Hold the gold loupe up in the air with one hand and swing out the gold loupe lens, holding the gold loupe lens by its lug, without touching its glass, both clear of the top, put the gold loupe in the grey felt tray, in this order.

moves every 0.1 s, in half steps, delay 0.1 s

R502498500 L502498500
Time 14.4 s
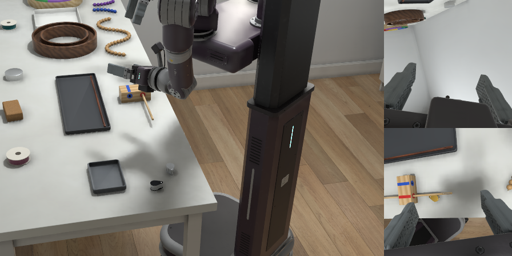C532 R458701750472591471466519592094e516594756 L458699654423513563437466430094e499627595

L501498502
L499502504496502501500
R501500502 L494508509489506503500
L488514514480510505500
L482520520472516505500
L479526526465520508500
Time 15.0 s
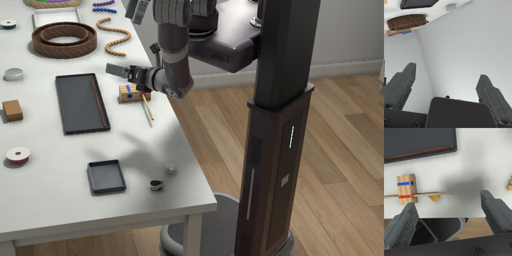C532 R458701750472591471466519592094e516594756 L456700656425517565435459436094e495626596

L477532533460524512500
L476536539453530515500
L476538545448536518500
L479540550443542522500
L481542557441548528500
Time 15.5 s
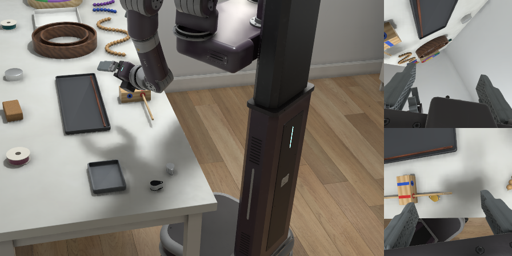C532 R458701750472592471466519592094e516594756 L450708663438533571430436468094e475623607

L484542562440554532500
L487540567440560534500
L492538570441566538500e434480619
L500534574444570541500e445482626
L505530576445572544500e462482631
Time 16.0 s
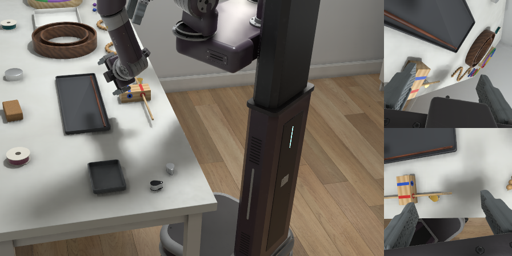C532 R458701750472592471466519592094e516594756 L444720682462559571459420545094e454619634

L513526578450574543500
L519522577454574544500
L527516573459574541500
L534514571463574540500
L536510567468570537500e531488605
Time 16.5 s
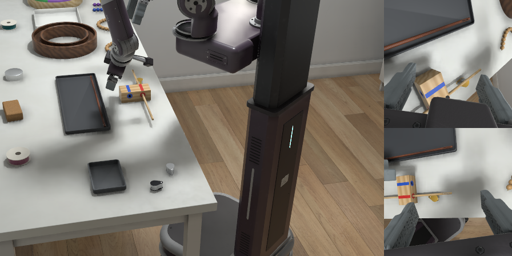C532 R458701750472592471466519592094e516594755 L447728702479578560532448579094e451615668

L540508562473566534500e533490597
L540504554477560531500e539490582
L541502548480556528500e547492568
L539500541484550523500
L537500532487542519500
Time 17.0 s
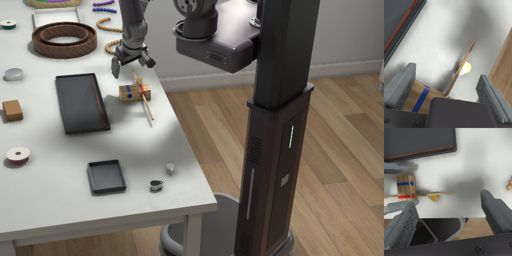C532 R458701751472592471466519592094e516594755 L457730719485586549584484553094e461612692

L531500524490532516500
L524500519493524511500
L517498513497516505500
L509498506499508504500
L504498501500504502500
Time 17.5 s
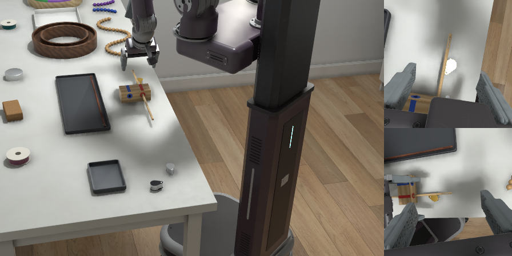C532 R458701751472591471466519592094e516594755 L464730725487588545596499528094e470611700

R502498499
hold
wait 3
L504498499
hold
hold
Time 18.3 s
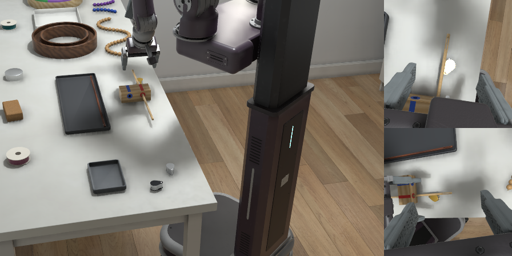C532 R458701750472591471466519592094e516594755 L464730725487588545596500527094e470611700

hold
L499510504500498500475
L496524509500496500500
L492538515500494500500
L492546516500492500488
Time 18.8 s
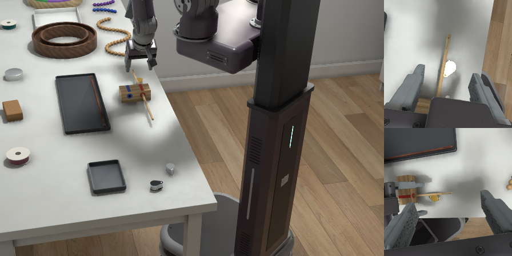C532 R458701750472591471466519592094e516594755 L464734727487588545596500528069e470613702

L494544517
L496536517
L496530515
L497526514
L498520510
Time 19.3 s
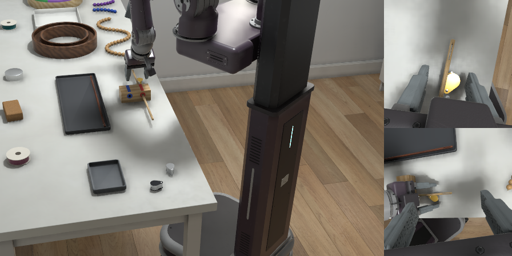C532 R458701750472591471466519592094e516594755 L461745731486588545595500531057e468624707

L499514506
L501508504
L502502500
hold
L500498498500500500488
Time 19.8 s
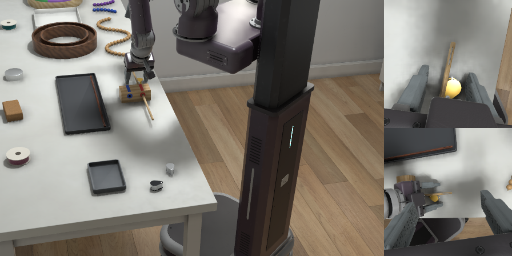C532 R458701750472591471466519592094e516594755 L461748733486588545595500531057e468628709

hold
L502498500
hold
hold
L502498499500500500490
hold
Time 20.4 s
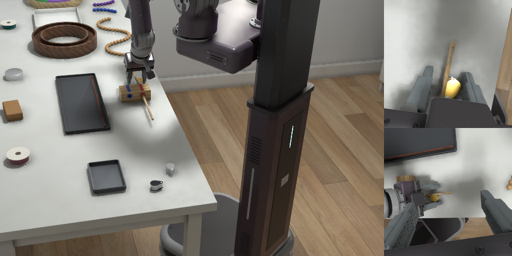C532 R458701750472591471466519592094e516594755 L461748733486588545595500531045e468628709

L500498498500500500486
hold
hold
L502498500
hold
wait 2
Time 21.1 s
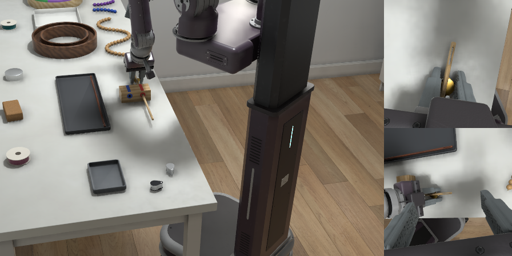C532 R458701750472591471466519592094e516594755 L461748733486588545595500531023e468628709

R506496500498502500460 L499498504
R510494502496504499460 L497496512
R517490504492508500460 L492496523
R525488506488512499470 L488498532
R531486508485512496500 L488498538
R533484508485514496500 L490498541
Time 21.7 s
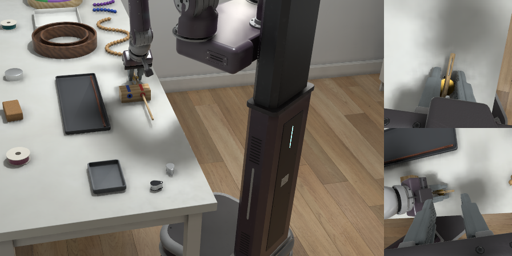C532 R461700751471590468471524593034e519593757 L459747737486588545595500531023e468627711

R531484508485514496500 L489498543
R531484508485514496500 L490498541
R531484508485514496500 L490498541
R531484508485514496500 L490498541
R531484508485514496500 L490496539
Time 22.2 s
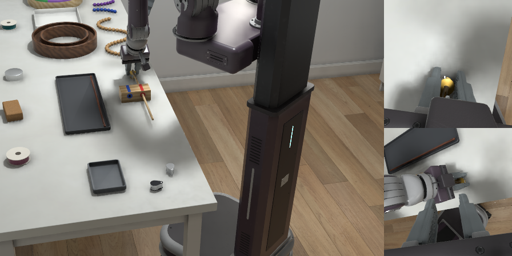C532 R469696754469586459484538591034e524590761 L456747749486588544595500531023e470628715

R531484508483514496500 L488492538
R529486507485514496500 L488482530
R525486506486512497500 L491470518
R520490503490508498500 L489452501
R514492502494506499500 L487442486
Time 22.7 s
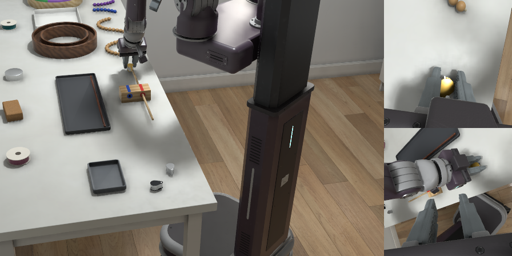C532 R476692756465580451497551586034e529588764 L453744757486588544595500531023e471626718

L484444481
R502498499 L487456484
L494476490
L499490496
R502498499
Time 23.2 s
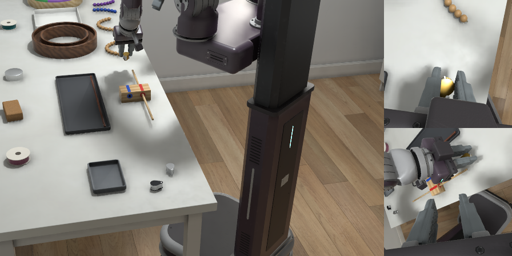C532 R477691757465579450500553585034e530587765 L450732754486588545595500531023e471615713

hold
hold
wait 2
R503498497
hold
hold
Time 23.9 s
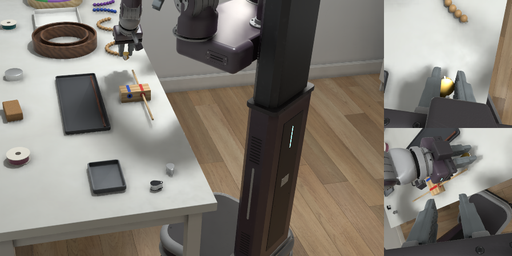C532 R478691757465579450500553585034e531587765 L450732754486588545595500531023e471615713

hold
L494494482492490498500
L488488466483482496500
L486484459479478495500
L488486460479476495500
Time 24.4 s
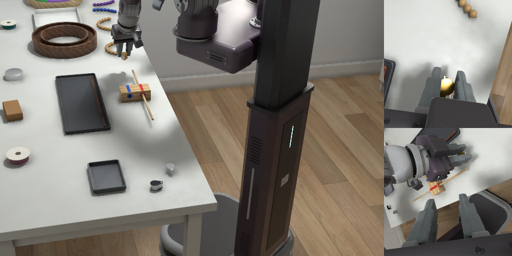C532 R478691756465579450500553585034e531587765 L448731750484592536592500539023e471613713

L487486462479476495500
L489486464481478495500
L491484465481478495500
L492484465478478496500
L494484466479478495500
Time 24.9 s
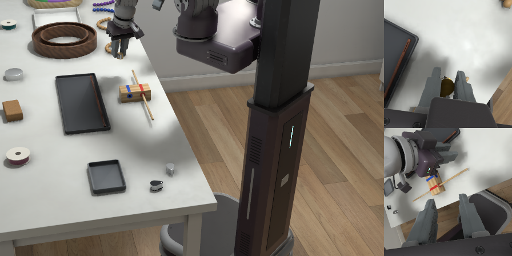C532 R478691756465579450500553585034e531587765 L445728741484597519584504555023e472608710

L493484469483478494500
L496484474488480491500
L498484477495482488500
L502484478502486484500
R502498499 L503484480509488482500
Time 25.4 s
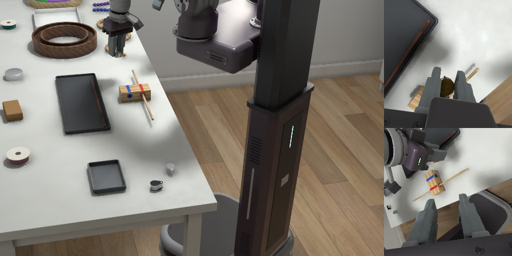C532 R478691756465579450500553585034e531587765 L443724733490599504572504570023e471605708

L504484485516488479500
L505484489520488480500
L504482491525488484500
L506482493528488487500
L505482495528486489500
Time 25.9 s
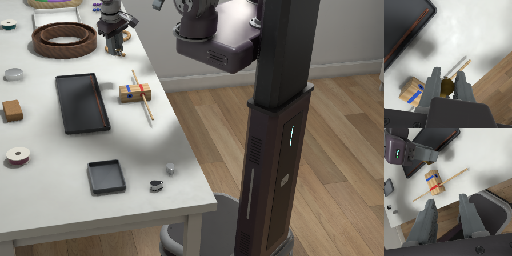C532 R478691756465579450500553585034e531587765 L444720730506598520562481576023e467602700

L505482495525484490500
R498500493496502499500 L505480497524484494500
R493502486494506500500 L504480499524482496500
R486502476490512499500 L504482499524480496500
R480504464484516498500 L506482500523480498500
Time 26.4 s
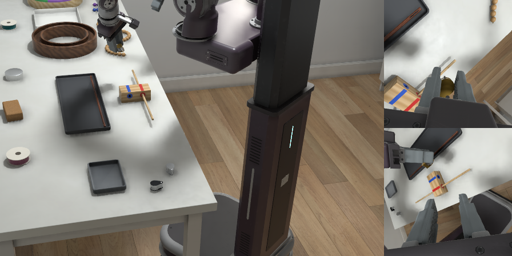C532 R477691755464578449502555583034e530588765 L445716729508591540551462577023e470603688

R476506457480518497500 L506482500523480500500
R473506452476520496500 L506480500523478500500
R472506449476522496500 L508480502522478502500
R471510451478520496500 L508480502522476504500
R473514454482516497500 L509480504519474505500e531500485
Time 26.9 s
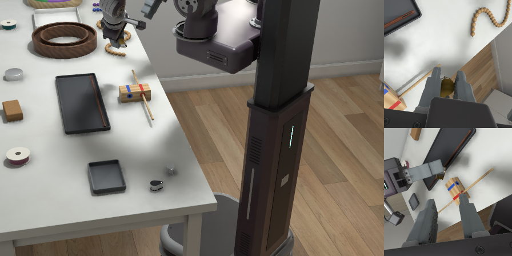C532 R470693744458570443517569571034e525592763 L446711729498580559535445576023e477604680

R476518457486512498500e481514493 L509480504517472506500e529496491
R480522464e472524489 L511482505515472506500e533494494
R485524471496502501500e473524491 L509482504513474505500e524494496
R488518481e481518493 L506488501508484502500e510494502
R493510488e491512494 L504496501502494500500
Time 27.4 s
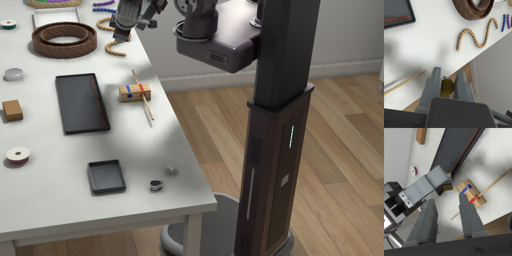C532 R463699733454565439525575561034e517598760 L448706730478570568519435573023e485603678

R500504494
L502498499
hold
hold
R499502496501504502493
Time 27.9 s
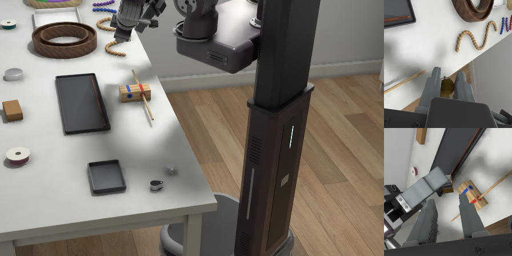C532 R463700732454565439525575561034e516600759 L448706730477570568518434573023e486603678

R498506491503508505500
R500510485504512509500
R501516482505514512500
R497518481504512509500
R492518482503508505500
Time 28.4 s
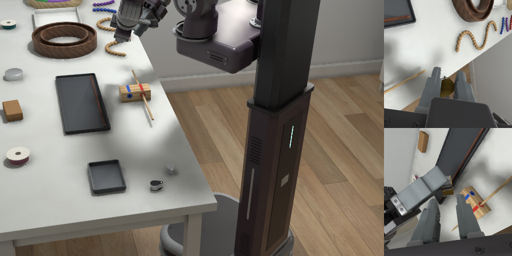C532 R462703729444563446525575561027e516601755 L448706730477570568518434573023e486603678

R488516482503504503500
R487516484501502502500
R488512489
R492508492
R497504495
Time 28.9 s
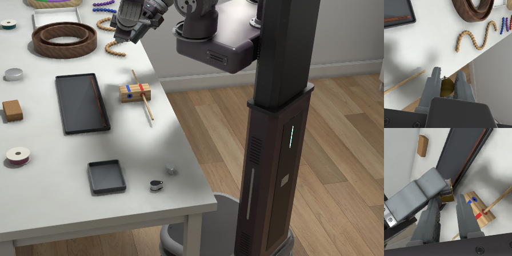C532 R458708725442563448525575562027e514606752 L448706730477570568518434573023e486603678

hold
hold
R504498501500500500487
hold
hold
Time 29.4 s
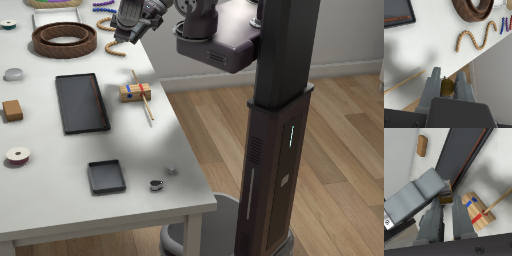C532 R458708725442563448526575562017e513606751 L448706730477570568518434573023e486603678

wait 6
R502496500
hold
hold
hold
L502498500500500500509
hold
hold
hold
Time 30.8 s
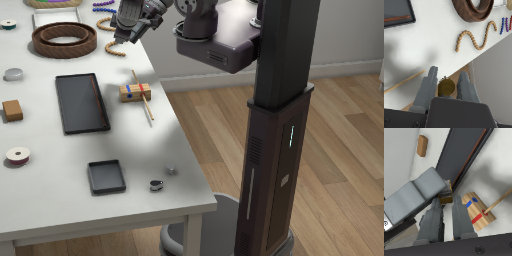C532 R458708725442563448525575562017e513606751 L448706730477570568518434573032e486602678

L502500499500500498500
Re502500500 L500502500499502489500e468492510
L498502501497506481500
L497504503496508474500
L497506503497506470500
L498504501496506468500
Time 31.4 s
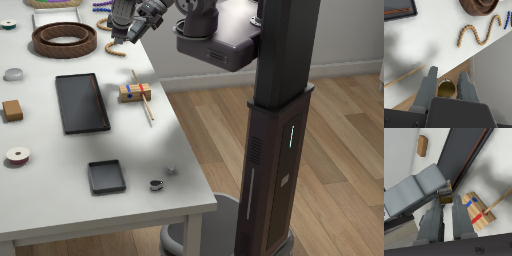C532 R458708725442563448526575562017e513606751 L448707731488573567512434574032e478601680

L498504501496508468500
L498504501495508470500
L498504501495508470500
L498502501496508468500
L498502500497506472500
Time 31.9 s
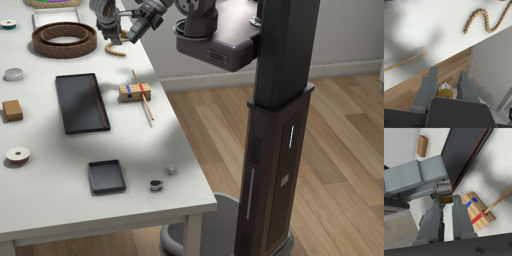C532 R458708725442563448526575562017e513606751 L446708731514575564498435576032e464602684

L498502500496506476500
L500500500498504485500
L502500500500502494500
hold
hold
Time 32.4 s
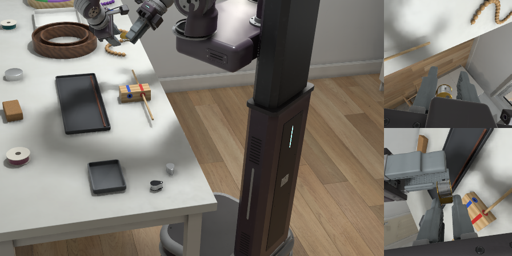C532 R458708725442563448526575562017e513606751 L445709731530573561490439578032e456605685

L504498501500500500482
hold
hold
hold
L502498499
hold
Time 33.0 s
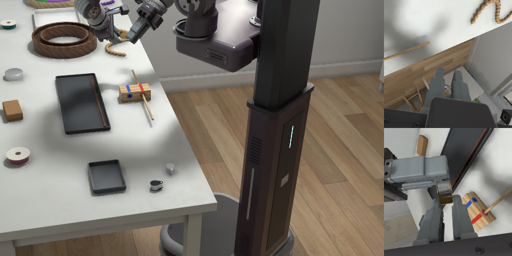C532 R458708725442563448526575562017e513606751 L445709731530573561490438578014e456605685

hold
hold
L504496501
L506496501499502498486
hold
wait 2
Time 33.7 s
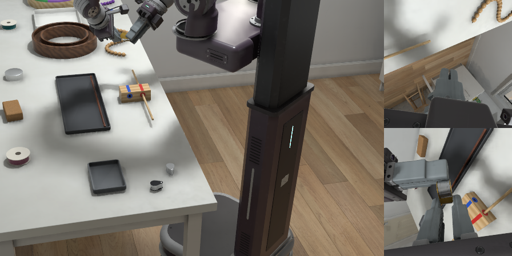C532 R458708725442563448526574562017e513606751 L446709731532573560490439579001e456605685

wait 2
L502500499497494495500
L501502496495486488500
L502506492492478482500
L502506490491474479500
L503506488489472477500
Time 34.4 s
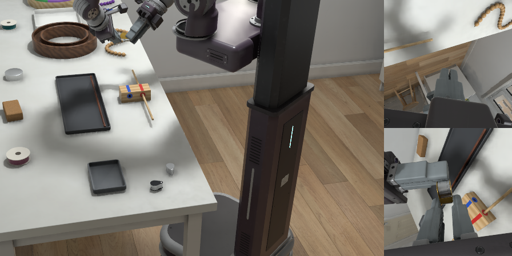C532 R458708725442563448526574562017e513606751 L446710730532572561475444579001e455606685

L505508489489472477500
L507508489489472477500
L507506489489472479500
L507506489489472479500
L509506490489472477500
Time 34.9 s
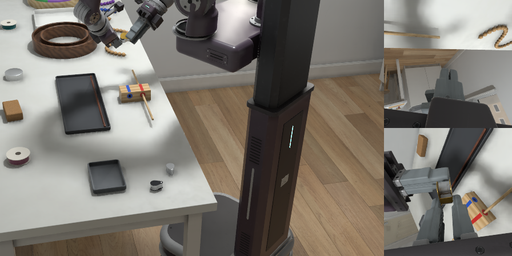C532 R458708725442563448526574562017e513606751 L446712727531572562447458574001e453607683

L509504490489472477500
R502498500 L511504490489472477500
L511504490489472477500
L513504491489472477500
L513502491489472477500
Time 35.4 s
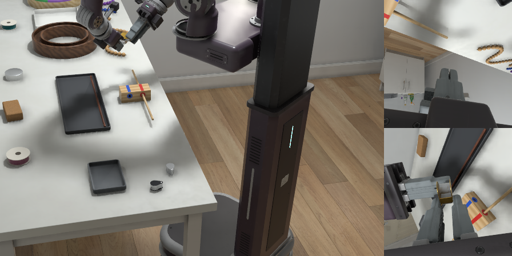C532 R458708725442563448526575562017e513606751 L448714724530571564421481558001e452608681

L513502491489472477500
L513500491489474477500
L514500493489474477500
L514500493489472477500
L516498494489472477500
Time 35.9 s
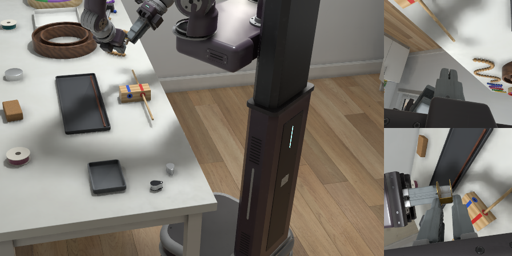C532 R458708725442563448526575562017e513606751 L451715722528571565407504536001e452607680

L516498494489472477500
L516498496491472477500
L516498496489472477500
L516496496489474477500
L517496498489474477500
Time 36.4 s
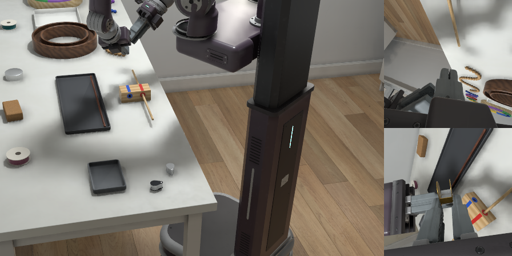C532 R458708725442563448526574562017e513606751 L454715721526571565404525511001e452606679

L517494498489472477500
L516494500491472477500
L516494500491472477500
L515492500489474477500
L515492500489472477500
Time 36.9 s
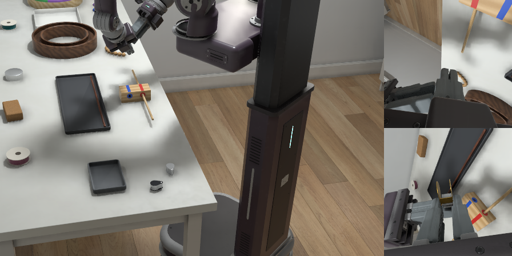C532 R458708725442563448526574562017e513606751 L458714720524572565413546481001e453605680

L516492502491472477500
L515492504491472477500
L514490503490472475500
L514490503491474477500
L511492505492478482500
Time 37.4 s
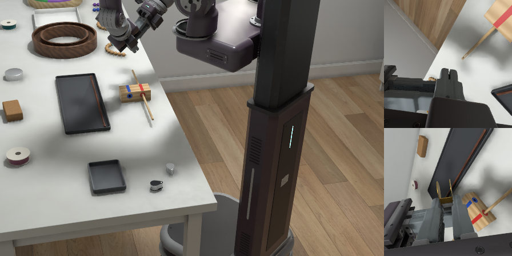C532 R458708725442563448526575561017e513606751 L461713720523573564431559458001e454602681

L509492504495484486500
L506494501498490491500
hold
L502498500500500500500
hold
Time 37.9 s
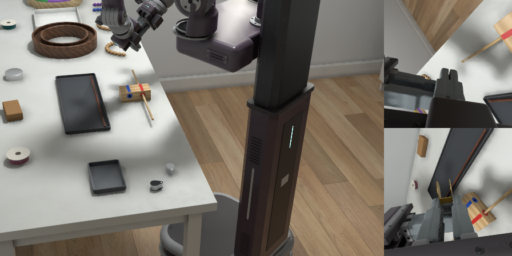C532 R458708725442563448526575561017e513606751 L462712721523573564444564447001e455601682

L502498500500500500513
hold
hold
hold
L502496499
L500488492
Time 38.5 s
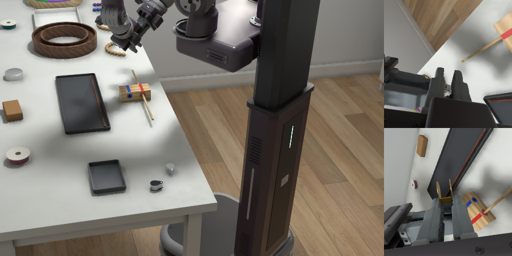C532 R458708725442563448526574562017e513606751 L462712721523573564444564447014e455601682

L498480485498496500500
L495470480497492495500
L488464482494488490520
L478470498492484483500
L469478517489480477500
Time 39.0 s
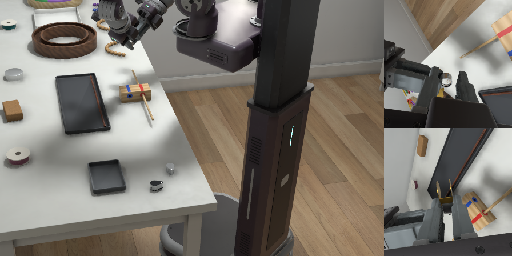C532 R458708725442563448525575562017e513606751 L460705717522574563451564441034e457595678

L464484528490476475500
L463486530490476475500
L466488528489476477500
L472492528491478479500
L483502527493484486500
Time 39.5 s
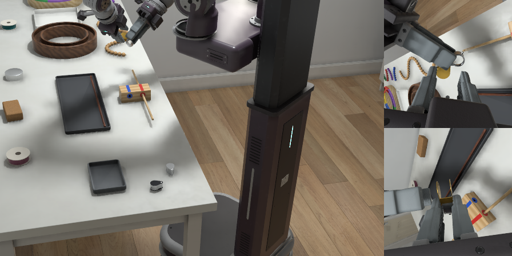C532 R458708725442563448526575562017e513606751 L451702723525575561477566429034e456593682

L495514526496492493500
L506522524499496498500
L511524523
L510520519
L509514513
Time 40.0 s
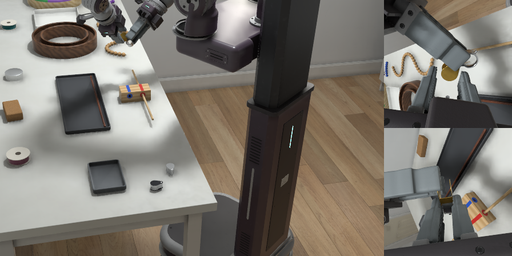C532 R458708725442563448526575562017e513606751 L449706730526575561488565425034e454597687

hold
L504502501
hold
L502498500
hold
L502498499500498498500
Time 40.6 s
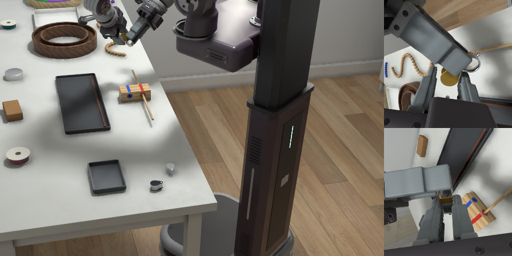C532 R458708725442563448526575562017e513606751 L450708732526575561488565425034e453599689

L503498497499496498486
hold
hold
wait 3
R502498500500500500517
hold
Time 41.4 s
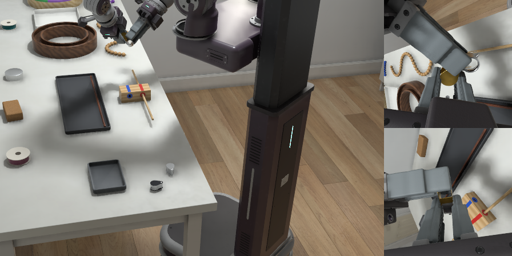C532 R458708725442563448525575562017e513606751 L450708732526575561490565424023e453599689

hold
hold
R507494504
R516486510
R526474519
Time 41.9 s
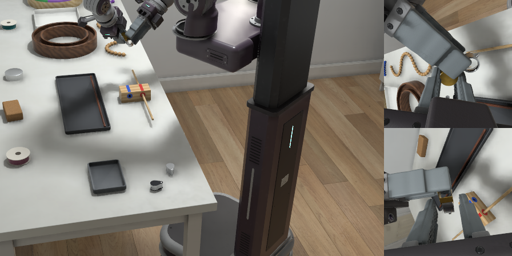C532 R459707726442563448525575562034e514606752 L450708731526575561490565424023e453599689

R538462530
R539460533 L503500495
R531468524500500500500 L503502482499504504500
R519480515 L503506457496508507500
L503512433493512513500
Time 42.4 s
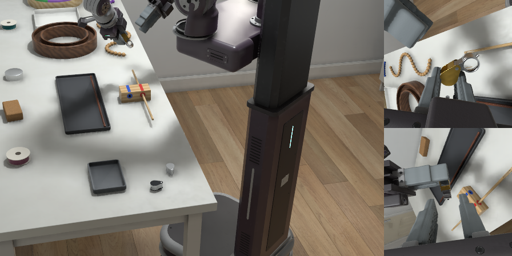C532 R467699732442563448526575562034e521598756 L450709729525576560487564424023e453599688

L504516412492514516500
L505518400491518518500
R502498499 L506520394489520518500
L505522394489520518500
L504520396489520518500
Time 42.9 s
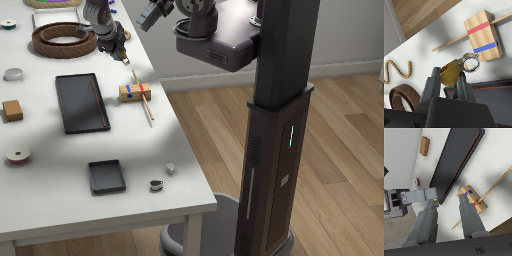C532 R467699733442563448526575561034e522597756 L450713704522583551467556423023e451598675

L505520394487522517500
L505520394487522517500
L505522394488522515500
L503520391486522515500
L503520393486522515500
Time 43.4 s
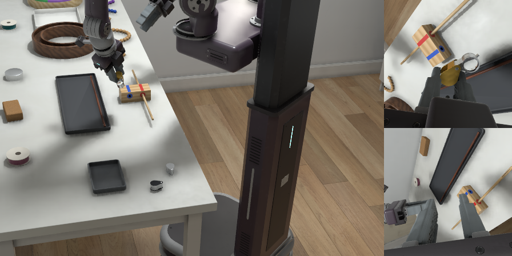C532 R467699733442563448526575561034e522597756 L451719676517590540446542427023e451599657

L503520393486522515500
L505520394486522515500
L505520394486522513500
L505520394484524513500
L503520391484524513500
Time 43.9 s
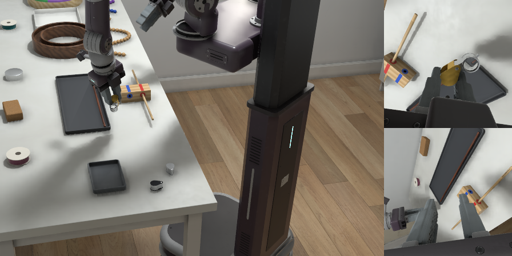C532 R467699733442563448526575561034e522597756 L451725648511596527428527436023e454601639

L503518393484524513500
L503520393485524511500
L503520393485522511500
L503518393483522510500
L503518393483524508500
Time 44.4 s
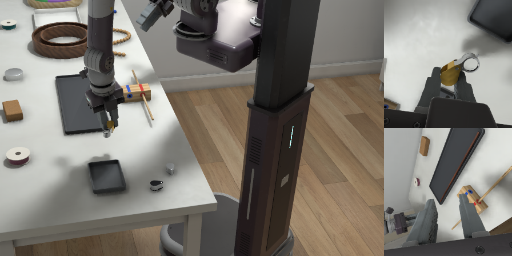C532 R467699733442563448526575562034e522597756 L451730620505599514414512450023e459605623

L502520395483524508500
L502522403486522507500
L503526422488516505500
L502530445491512504500
L502530469493506504500
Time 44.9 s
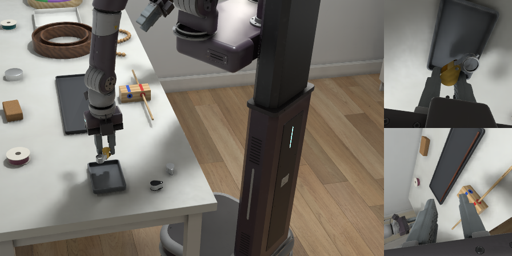C532 R467699733442563448526575562034e522597756 L452737596501600503406502466023e464612612

L501522488
L500512498
hold
L502500500
hold
hold
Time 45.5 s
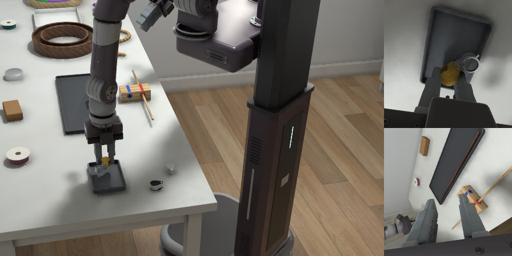C532 R467699733442563448526575562034e522597756 L451741593500600500405500467023e464617609

L500504498
L501512496
L501518494
L501522494
L503522497
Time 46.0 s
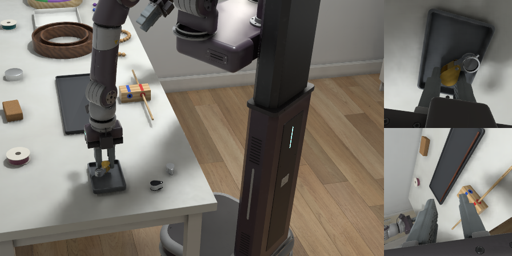C532 R467699733442563448526575562034e522597756 L452744592500600500405500467023e464620608

L502520499
L502514500
L500508500
hold
hold
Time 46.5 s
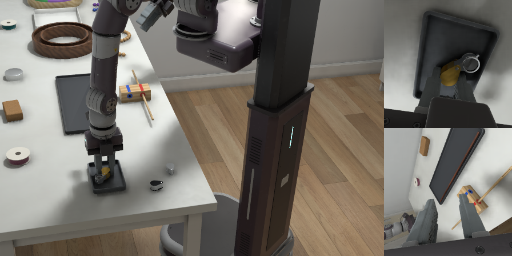C532 R467699733442563448526575562034e522597756 L451749592500600500405500467023e464625607

hold
hold
hold
L501498502
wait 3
L501498502500502500510
L501498502500502500509
hold
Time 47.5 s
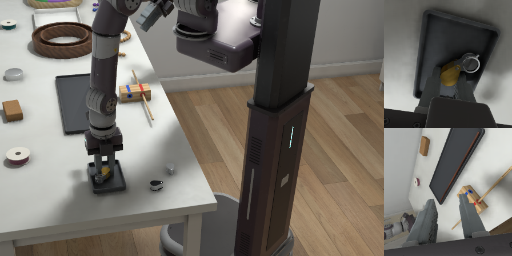C532 R467699733442563448526575562034e522597756 L451749592500600500405500468023e463625607

hold
L502490500
L502480500
L502466500
L502450500498500501500
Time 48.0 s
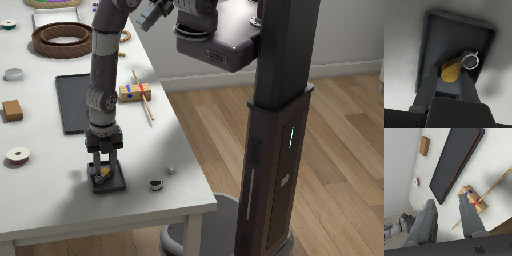C532 R467699733442563448526575562034e522597756 L451746592500600500405500468032e464623607

L503440503492500506500
L505438505484500513500
L508438508479500517500
L508438508474500520500
L507446506477500519500
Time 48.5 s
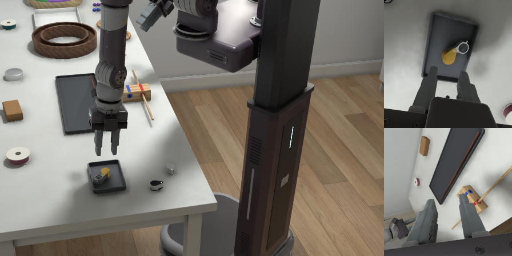C532 R467699733442563448526575562034e522597756 L452731593490599487406486469032e468608612

L507458506482498514500
R502498500 L505474503489498510500
hold
hold
hold
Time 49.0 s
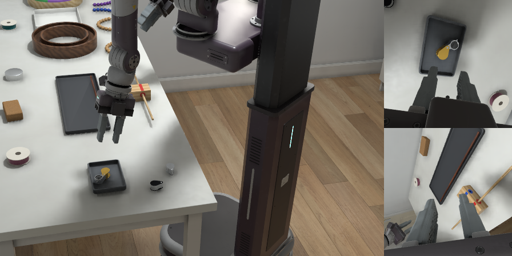C532 R467699733442563448526575562034e522597756 L453723594480595476408474471032e472600617

hold
hold
hold
hold
hold
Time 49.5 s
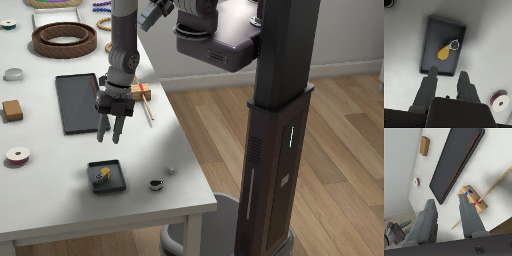C532 R467699733442563448526575562034e522597756 L453724594481595476408474471032e472600617

hold
hold
hold
hold
hold
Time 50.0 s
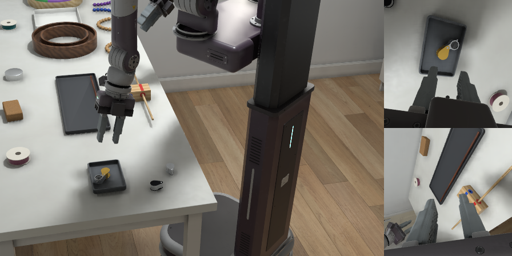C532 R467699733442563448526575562034e522597756 L453724594481595476408474471032e472600617

done
